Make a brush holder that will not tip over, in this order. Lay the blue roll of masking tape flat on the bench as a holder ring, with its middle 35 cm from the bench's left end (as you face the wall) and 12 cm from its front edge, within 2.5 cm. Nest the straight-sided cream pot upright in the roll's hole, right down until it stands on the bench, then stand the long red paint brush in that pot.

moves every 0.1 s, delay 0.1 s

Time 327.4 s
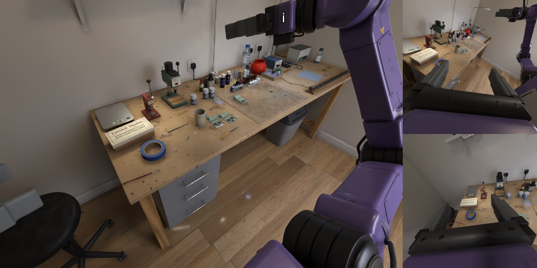C541 R522524372421531553559513580094e605575313 L437554284550524583587486452094e384567163

hold
R498501501
R492503502498500499500
R481508506496499497500
R468515510493499494500
R454524514490499491500
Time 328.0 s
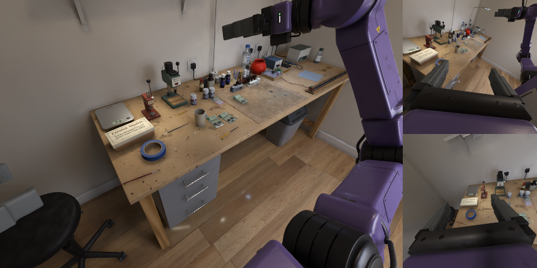C541 R519525373422533552559514580094e604573314 L437554284550524583587486452094e384567163

R441535515487500488500
R431546516485500486500
R424558514484501484500
R420569511484502482500
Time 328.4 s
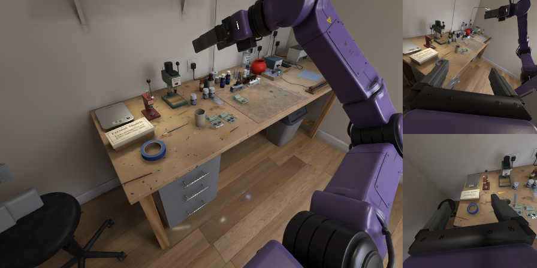C541 R500536378427550546560517578094e596562321 L437554284550524583587486452094e384567163

R420579507484503481500
R424587501485504480500
R430592495488505480500
R438593490490505480500e432487517
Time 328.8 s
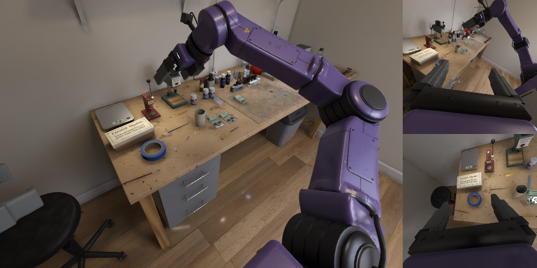C541 R473562381442574535567518572094e577551330 L437554284550525583587486452094e384567163

R447589486493504481500e433493513
R456581483495504483500e438498508
R465571482497503486500e446503505
R474559483498502489500e455505502
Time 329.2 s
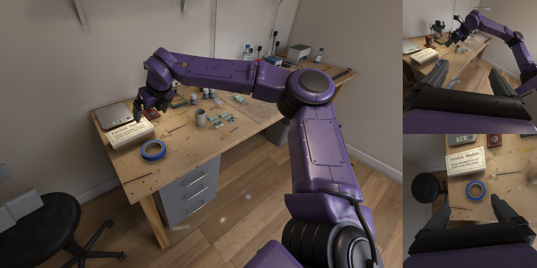C541 R453594377464588529574508567094e553548336 L437554284550525583587486452094e384567163

R482545487499501492500e467504500
R489529490499501495500
R494515495
hold
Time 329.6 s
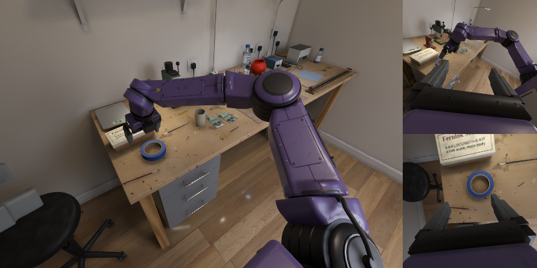C541 R445612371475593528576500565094e539549336 L437554284550524583587485452094e384567163

R500501499500500500500
hold
hold
R499504502500500500497
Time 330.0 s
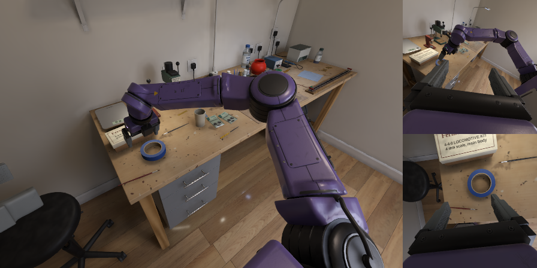C541 R444613371476593528576500565094e538549336 L437554284550524583587486452094e384567163

R497511504500500500487
R494525508
R491536511500500500489
R488546514
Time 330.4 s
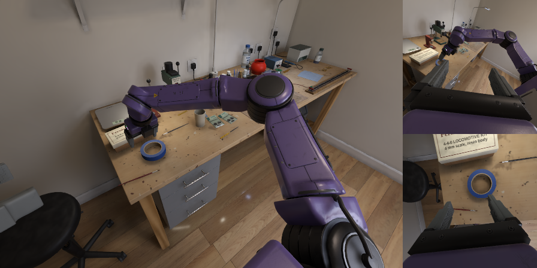C541 R443617372476593528576500565081e536551336 L437554284550524583587486452094e384567163

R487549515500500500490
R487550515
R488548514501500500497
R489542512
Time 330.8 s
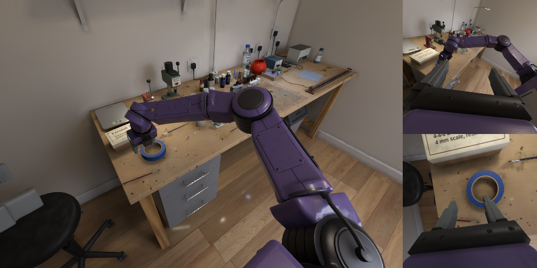C541 R439633377476593527576500565060e529561338 L437554284550524583587486452094e384567163

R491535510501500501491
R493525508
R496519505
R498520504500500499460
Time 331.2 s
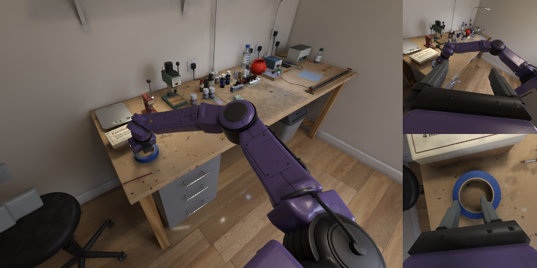C541 R435644381475593528576501565048e523568338 L437554285550524583587486452094e384567164

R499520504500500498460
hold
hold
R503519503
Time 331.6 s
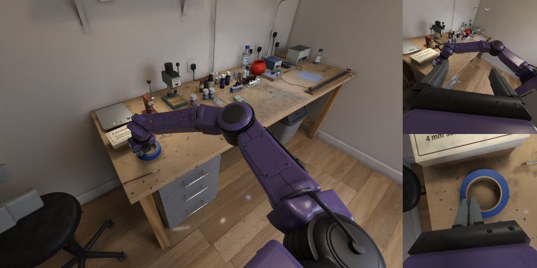C541 R434644383474592529576501565007e522569339 L436554285550524583587486452094e383567164

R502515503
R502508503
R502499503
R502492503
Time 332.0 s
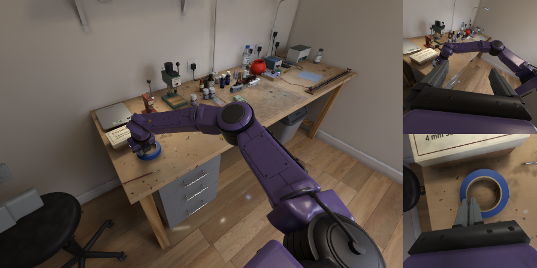C541 R434644382475593528576500565007e522569338 L437554285550524583587486452094e384567164

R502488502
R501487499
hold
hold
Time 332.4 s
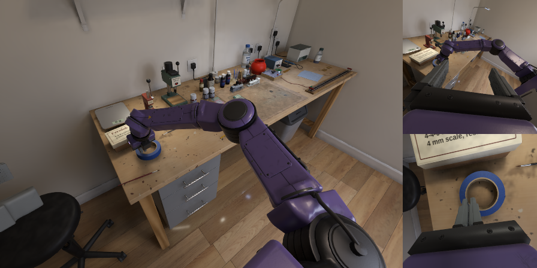C541 R435641382476593528576500565006e523567337 L437554284550524583587486452094e384567163

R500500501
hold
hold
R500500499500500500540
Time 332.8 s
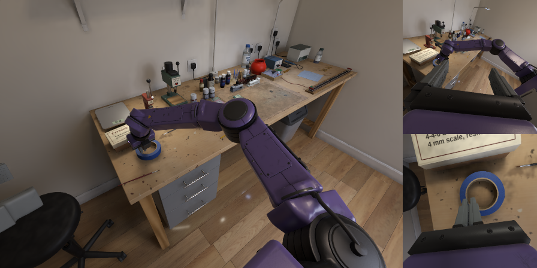C541 R435640382476593528576500565006e523566337 L437554284550524583587485452094e384567163

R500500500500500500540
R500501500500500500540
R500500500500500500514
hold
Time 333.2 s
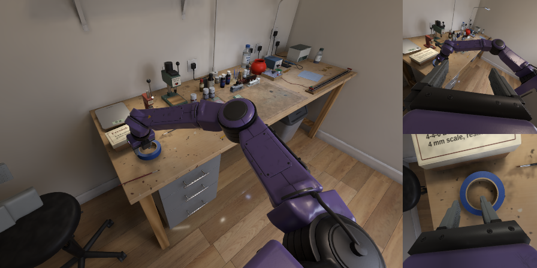C541 R435640382476593528576500565052e523567337 L437554284550524583587485452094e384567163

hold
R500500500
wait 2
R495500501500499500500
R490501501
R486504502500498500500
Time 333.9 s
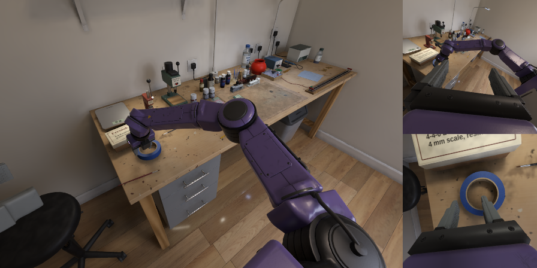C541 R434640382476593528576500565052e523567337 L437554284550524583587486452094e384567163

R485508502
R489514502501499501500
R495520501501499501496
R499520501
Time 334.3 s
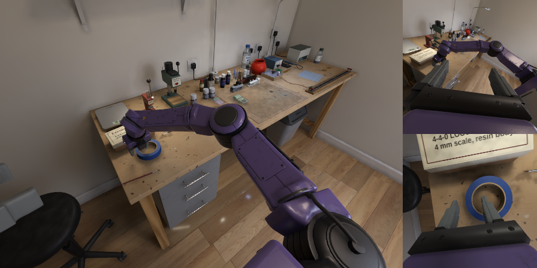C541 R430643382475593528575500567052e518570335 L437554284550524583587485452094e384567163

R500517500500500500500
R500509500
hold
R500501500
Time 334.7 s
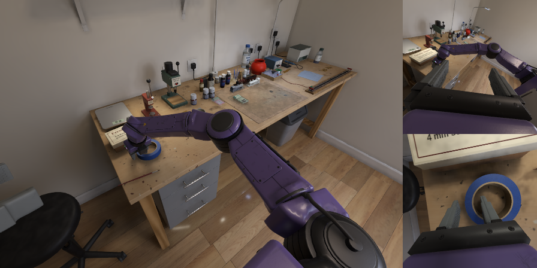C541 R429649383475593528574500567048e516573335 L437554284550524583587486452094e384567163

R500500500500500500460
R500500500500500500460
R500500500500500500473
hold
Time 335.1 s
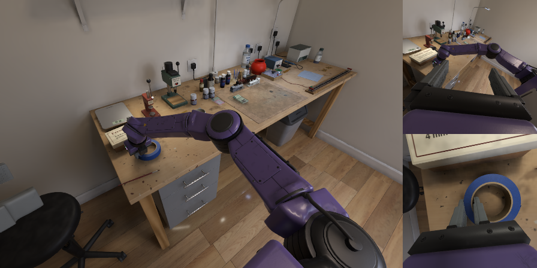C541 R429649383475593528574500567019e516574335 L437554284550524583587486452094e384567163

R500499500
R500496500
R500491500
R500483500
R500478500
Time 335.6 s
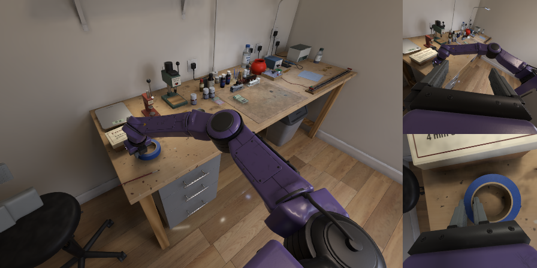C541 R429648383475593528574500567019e517573335 L437554284550524583587485452094e384567163

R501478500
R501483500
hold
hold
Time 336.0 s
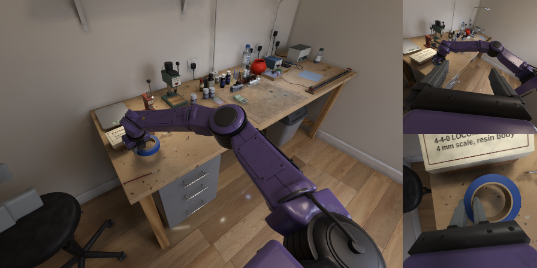C541 R429641383475593528574500567019e518569335 L437554284550524583587486452094e384567163

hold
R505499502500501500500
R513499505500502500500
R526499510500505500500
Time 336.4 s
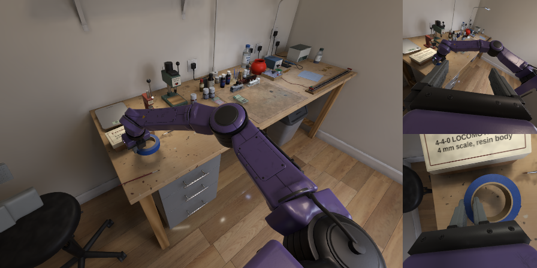C541 R430641383475593528575500566019e518569335 L437554284550524583587485452094e384567163

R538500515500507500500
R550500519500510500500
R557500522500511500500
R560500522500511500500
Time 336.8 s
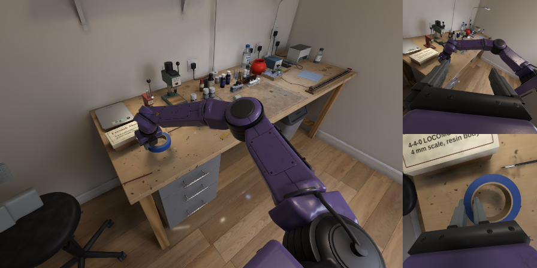C541 R444641388477592531581500559019e528567338 L437554284550524583587485452094e384567163

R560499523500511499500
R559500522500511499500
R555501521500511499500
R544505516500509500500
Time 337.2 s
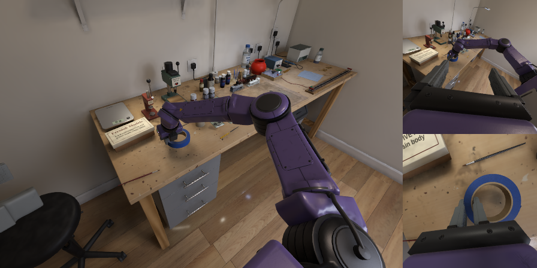C541 R465641396482592533588500548019e543564341 L437554284550524583587485452094e384567163

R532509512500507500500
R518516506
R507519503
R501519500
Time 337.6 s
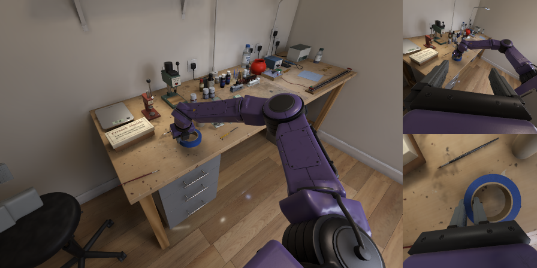C541 R475645400484593534591500541019e552565341 L437554284550524583587486452094e384567163

R500515500500500500525
hold
R500503500
hold
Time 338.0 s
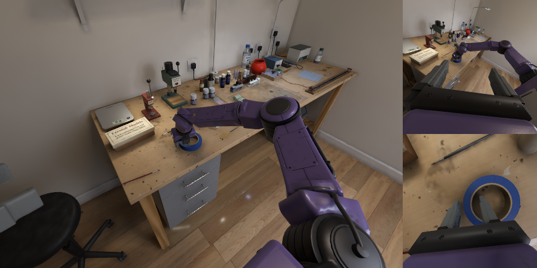C541 R476649401484593535591500541044e551568341 L437554284550524583587486452094e384567163

hold
hold
R501494498
R503487496500500500504
R506474496
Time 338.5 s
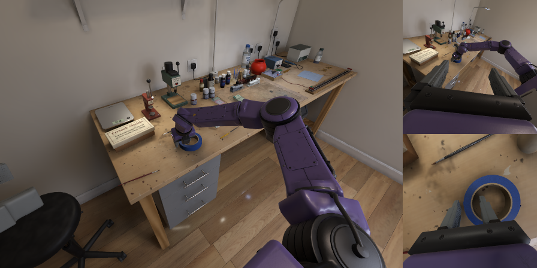C541 R476649400484593534591500541044e551567341 L437554284550524583587485452094e384567163

R509464500501501500513
R512457509502503500500
R516457520503504501511
R521463534503505501500
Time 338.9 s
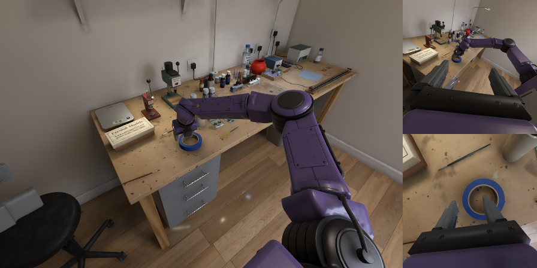C541 R479636401485592536592500539070e556562340 L437554284550524583587486452094e384567163

R527471544504505501511
R531481551504505501500
R533488554504505501507
R532494553504505501500
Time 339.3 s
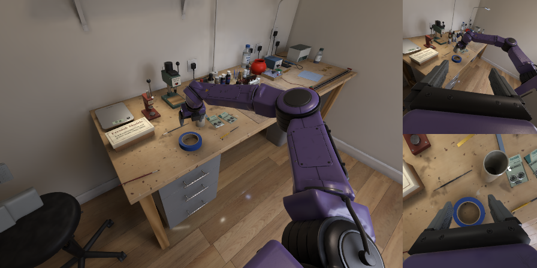C541 R488626417486590541594500533088e558560339 L437554284550524583587486452094e384567163

R529497548504505501500
R522499536
R514500523502502501500
R507500511
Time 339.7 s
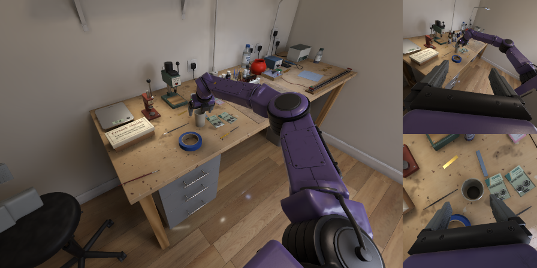C541 R498625432487588545596500529088e554564340 L437554284550524583587486452094e384567163

R503500506501501500503
hold
hold
hold
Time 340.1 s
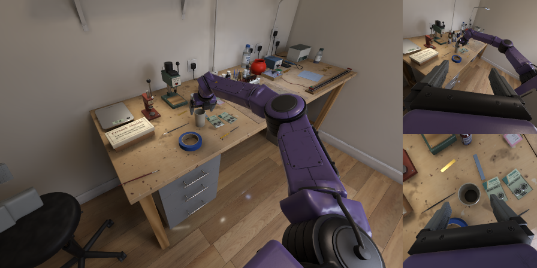C541 R499625435487588546596500528091e553565341 L437554284550524583587486452094e384567163

R500499500
hold
hold
R500500500
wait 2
R500504502
R499510504
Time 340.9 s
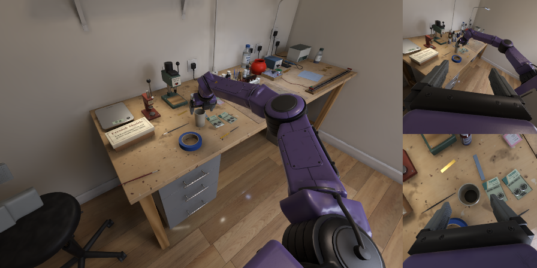C541 R499625435487588546596500528091e553565341 L437554284550524583587485452094e384567163

R497519509
R496527513500500500496
R495530515
R495529515500500500493
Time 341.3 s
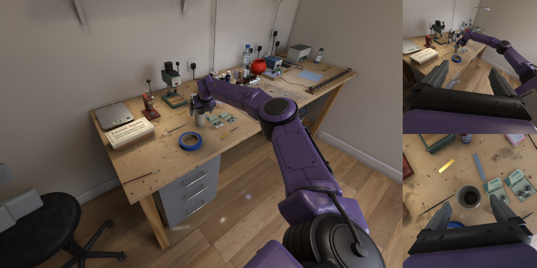C541 R498631437487588546596500528087e548569341 L437554284550524583587486452094e384567163

R496523512
R498517509
R499509505
hold
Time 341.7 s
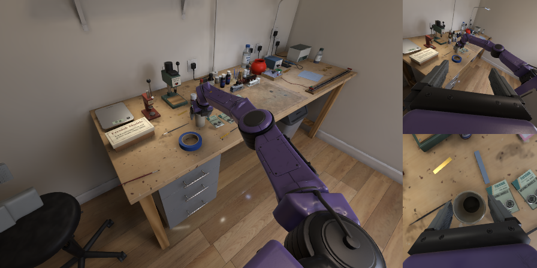C541 R497640442487588545596500528080e538578341 L437554284550524583587485452094e384567163

hold
R500500500500500500466
hold
hold
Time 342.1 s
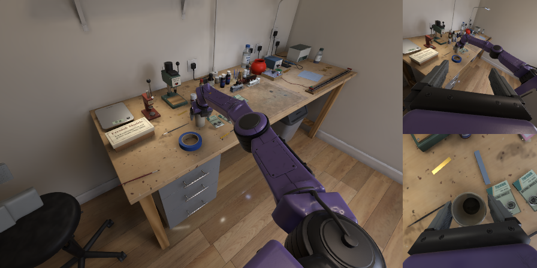C541 R497641442487588546596500528078e536579341 L437554284550524583587486452094e384567163

hold
R500499500
R500494500
R500487500
R500474500
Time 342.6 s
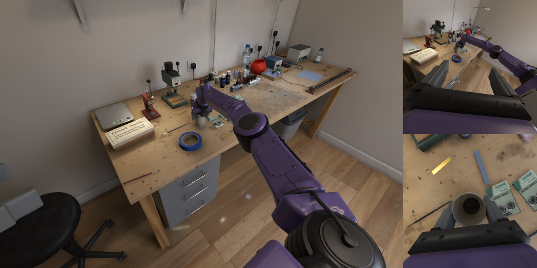C541 R497640442487588545596500528063e536579341 L437554284550524583587485452094e384567163

R500466499
R500466499
R501475499
R500486500
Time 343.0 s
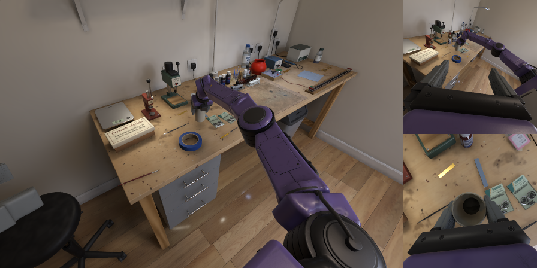C541 R497630442487588545596500528063e538574341 L437554284550524583587486452094e384567163

hold
hold
R500499500
hold
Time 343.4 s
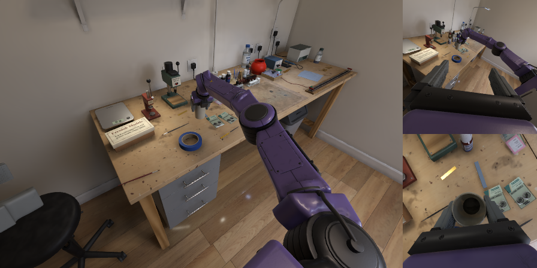C541 R497627442487588545596500528063e538572341 L437554284550524583587485452094e384567163

R500499499
R498499495
R496499488500499500500
R492499475500497500500
R489499463500495500500
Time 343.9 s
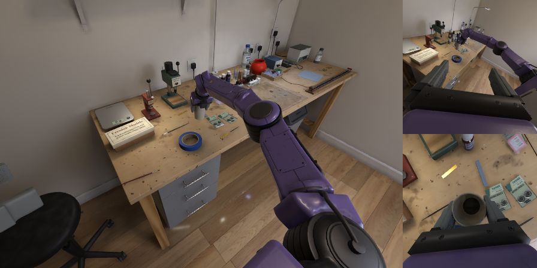C541 R496627440487588545596500528063e541571341 L437554284550524583587485452094e384567163

R485499450500494501500
R483499444500494501500
R481500441499494500500
R481500444499494500500
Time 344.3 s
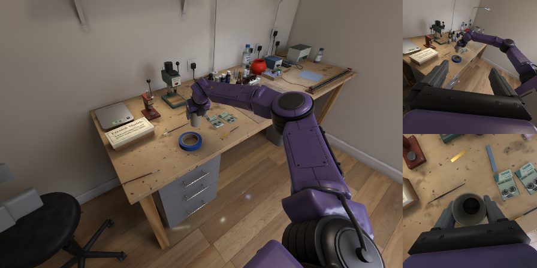C541 R491627423483588545594500535063e556563340 L437554284550524583587485452094e384567163

R484504453499494500500
R489509464
R494517478499497500500
R496524488
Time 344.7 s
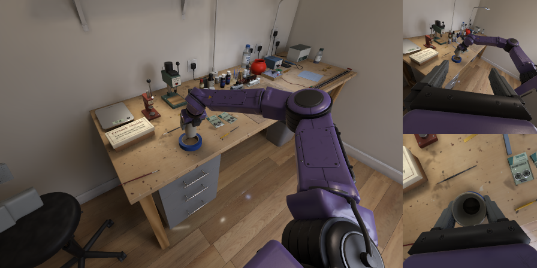C541 R486629408481588544591500540063e564560338 L437554284550524583587485452094e384567163

R499527496
R499525499
R500518500
R500514499501500500527
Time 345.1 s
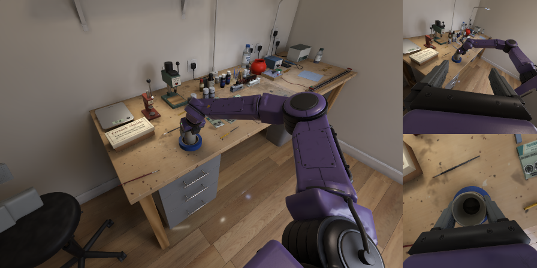C541 R485638406480588543591500541063e563563338 L437554284550524583587485452094e384567163

hold
R500504499
hold
hold
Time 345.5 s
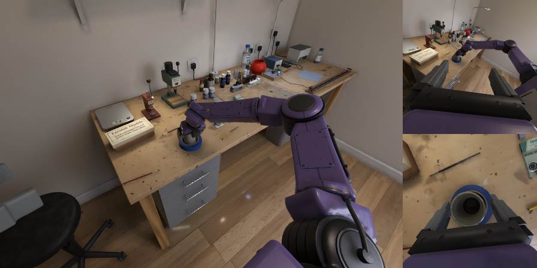C541 R485641406480588544591500541090e562564339 L437554284550524583587486452094e384567163

hold
R502495498
R503488494
R506476489
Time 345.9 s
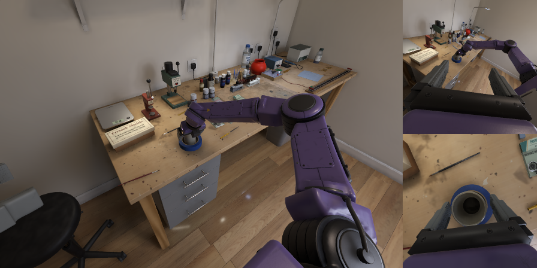C541 R485640405480588544591500541090e563564339 L437554284550524583587485452094e384567163

R506467483499501500497
R503466479497504501500
R497472476494509502491
R487484473489516503500
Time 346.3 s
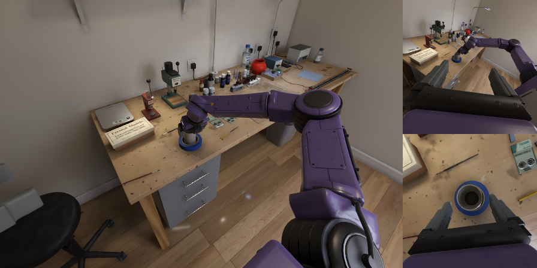C541 R487629399481588543592501539078e568560337 L437554284550524583587486452094e384567163

R478494470485523504491
R472502468482528506500
R469505466481530507490
R467504466480531507500
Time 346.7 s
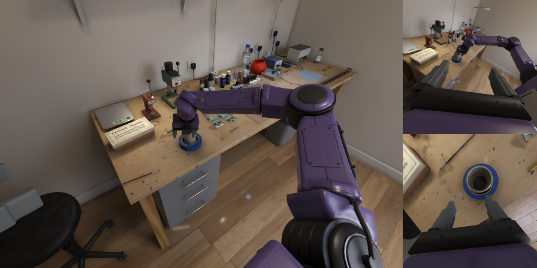C541 R479627389486594531599512511059e563557337 L437554284550524583587485452094e384567163

R466504465480531507491
R466504466480532507500
R466505466480531507489
R466505466480531507500
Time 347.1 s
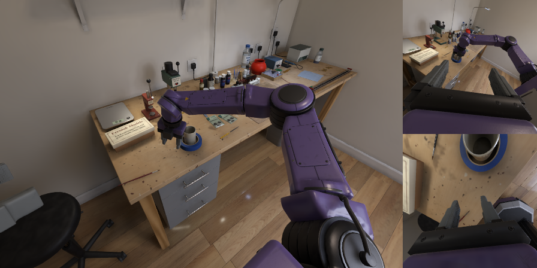C541 R467629377486598513593518469039e553558339 L437554284550524583587486452094e384567163

R467505467480531507489
R468507469480532507500
R469509471481531507500
R472512475482529507500
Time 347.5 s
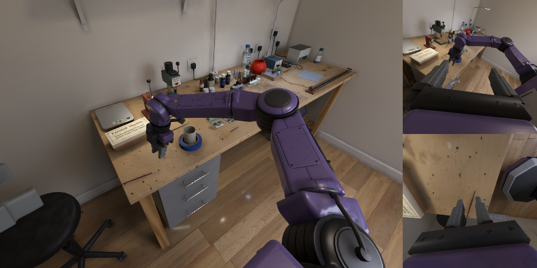C541 R456631365479598495573512432028e546561340 L437554284550524583587486452094e384567163

R477513479484526506500
R485512487488519505500
R492509493492512503500
R497506498496506502500
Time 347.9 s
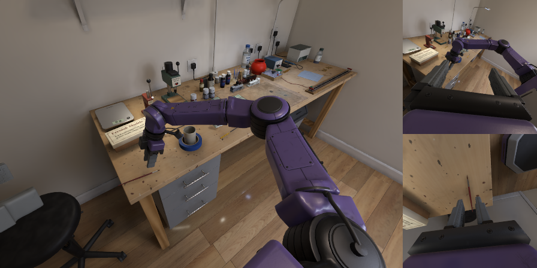C541 R448635358470594485549502413028e543567341 L437554284550524583587485452094e384567163

R499504499498504501500
hold
hold
hold
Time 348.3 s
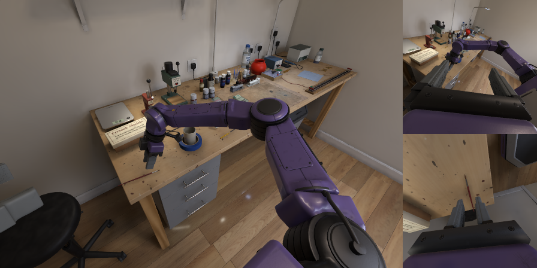C541 R448637358468594484545500411028e543569341 L437554284550524583587485452094e384567163

R499505499
R497512499
R493522497500501500500
R491529496500501500497
R490528495
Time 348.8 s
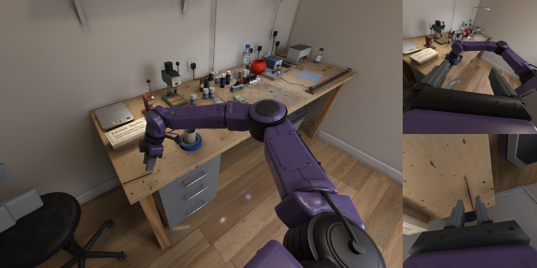C541 R447640358468594484545500411028e542570341 L437554284550524583587486452094e384567163

R492523497500501501496
R494516497
R496513498
R498507499500500500500
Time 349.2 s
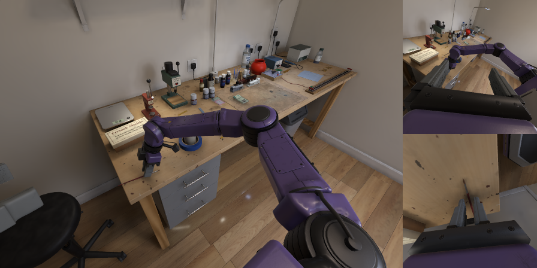C541 R444649356468593484544500410021e539574341 L437554284550524583587485452094e384567163

hold
R500501500500500500479
hold
hold
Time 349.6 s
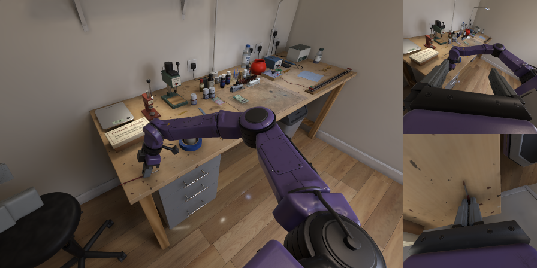C541 R443650356468593484544500410005e538575341 L437554284550524583587486452094e384567163

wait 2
R500497500
R500491500
R500480500
R500472500
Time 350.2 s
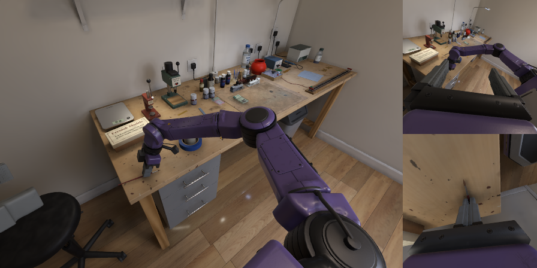C541 R443650356467593484544500410004e538575341 L437554284550524583587485452094e384567163

R500472500
R500479499
R500489500
hold
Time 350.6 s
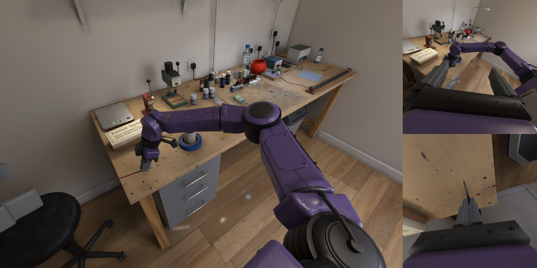C541 R443641356467593485544500410004e539571341 L437554284550524583587486452094e384567163

hold
hold
R503496504502498498500
R507492508504496497500
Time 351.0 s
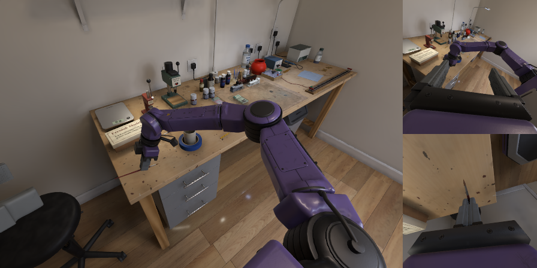C541 R443640356467593484544500410004e540570341 L437554284550524583587486452094e384567163

R514484517509492494500
R521478525513488491500
R527470533517485488500
R531466538518483486500
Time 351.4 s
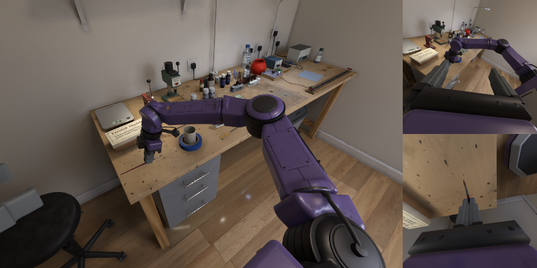C541 R448634362476597492553507416004e540566340 L437554284550524583587486452094e384567163

R532464540519482486500
R533463541520482485500
R532463541521482485500
R532462541521482485500
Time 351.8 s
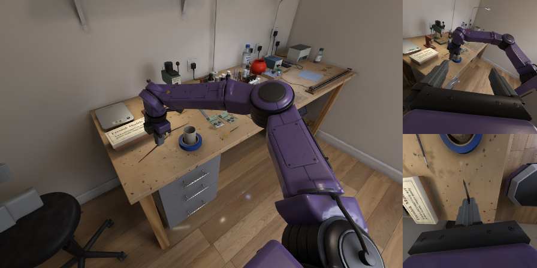C541 R459621376492599512572514432004e540556338 L437554284550524583587485452094e384567163

R532462541520481485500
R532463541520481485500
R531465542520482486500
R531467542521482486500
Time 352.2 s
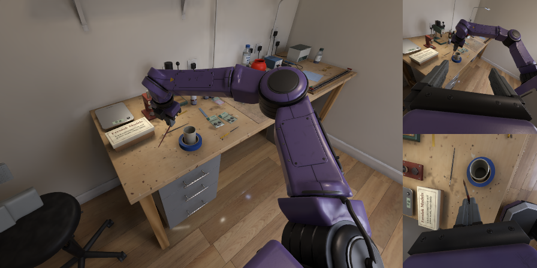C541 R471608391503594535587514454004e543547335 L437554284550524583587485452094e384567163

R530472541521482486500
R529477540520482486500
R526487536518484487500
R523497531516486489500
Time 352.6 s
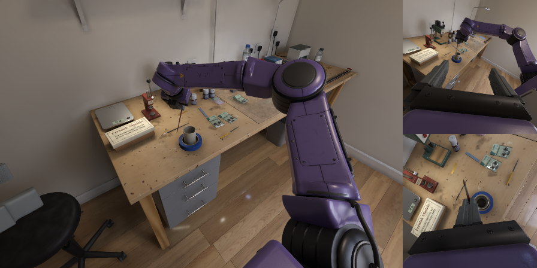C541 R481599405508581558597508477004e549542333 L437554284550524583587486452094e384567163

R516510521512489492500
R510521512508493495500
R504533503
R502541498
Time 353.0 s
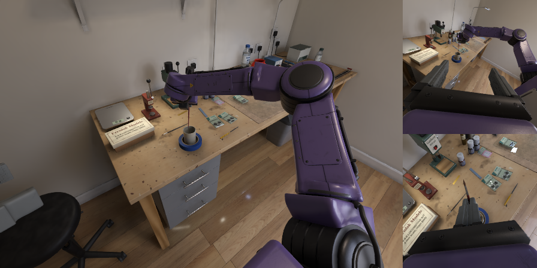C541 R486602412507571570599501490004e553543333 L437554284550524583587486452094e384567163

R500543495
R500540495500500500500
R499532496
R499524496
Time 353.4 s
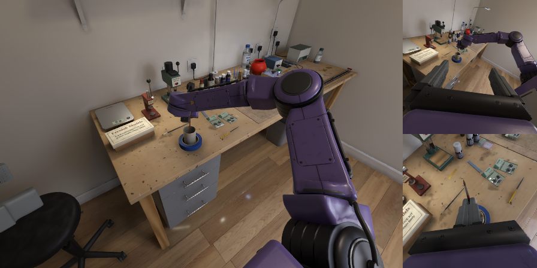C541 R487617411507571570599500490004e553548336 L437554284550524583587485452094e384567163

R500518497
R500514497500500500532
R500509499
hold
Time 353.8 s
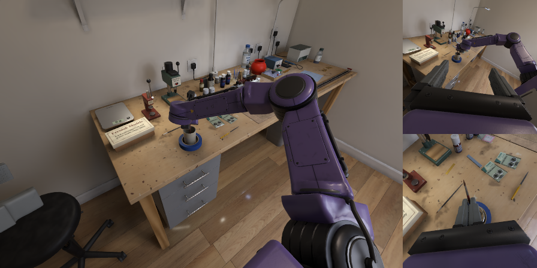C541 R486624410507571570600500490021e552551337 L437554284550524583587486452094e384567163

R500501500
hold
hold
R500495495500500500506
R499489490499500500516
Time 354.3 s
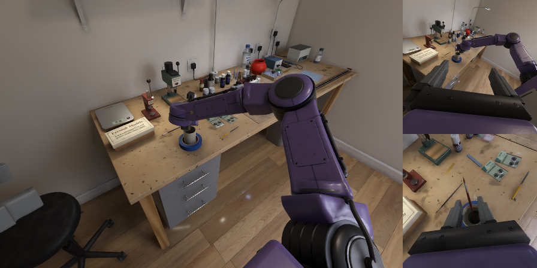C541 R486624410507571570600500490036e551551337 L437554284550524583587486452094e384567163

R498477479497500500500
R497467470493500501504
R496457462488500501500
R496452459482500502503
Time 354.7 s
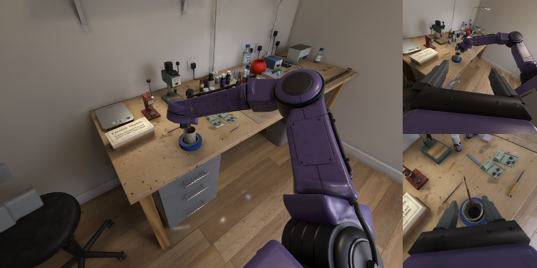C541 R486618404507573568600500490056e554547335 L437554284550524583587485452094e384567163

R496451460480500502500
R496455463480500502500
R497465472484500501500
R497476480489500501500
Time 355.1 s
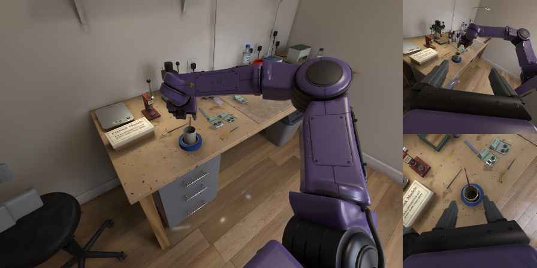C541 R485601390505586551600500490059e559540331 L437554284550524583587486452094e384567163

R499488490494500500500
hold
R500499499
hold
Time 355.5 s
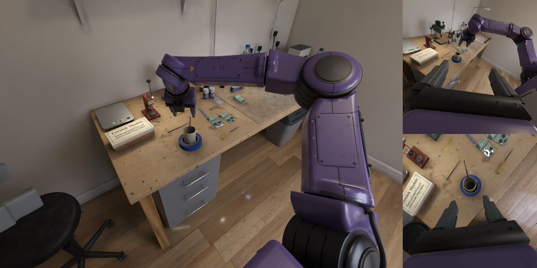C541 R484595385504590542600500490059e559538330 L437554284550524583587485452094e384567163

hold
hold
hold
hold
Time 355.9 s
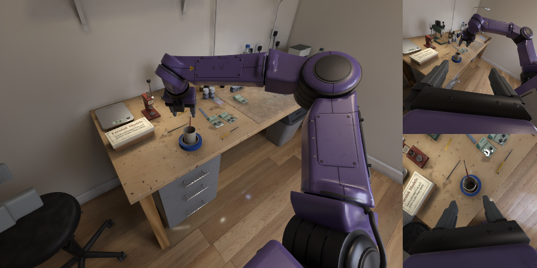C541 R484595385504591542600500490059e559538329 L437554284550524583587486452094e384567163

hold
hold
hold
hold
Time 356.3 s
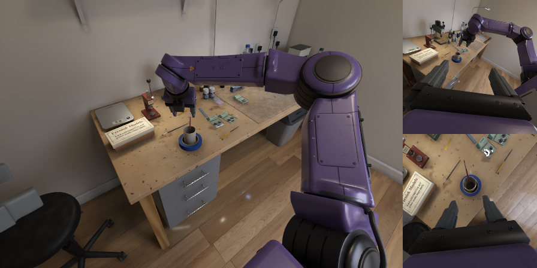C541 R484595385504591542600500490059e559538329 L437554284550524583587486452094e384567163

done
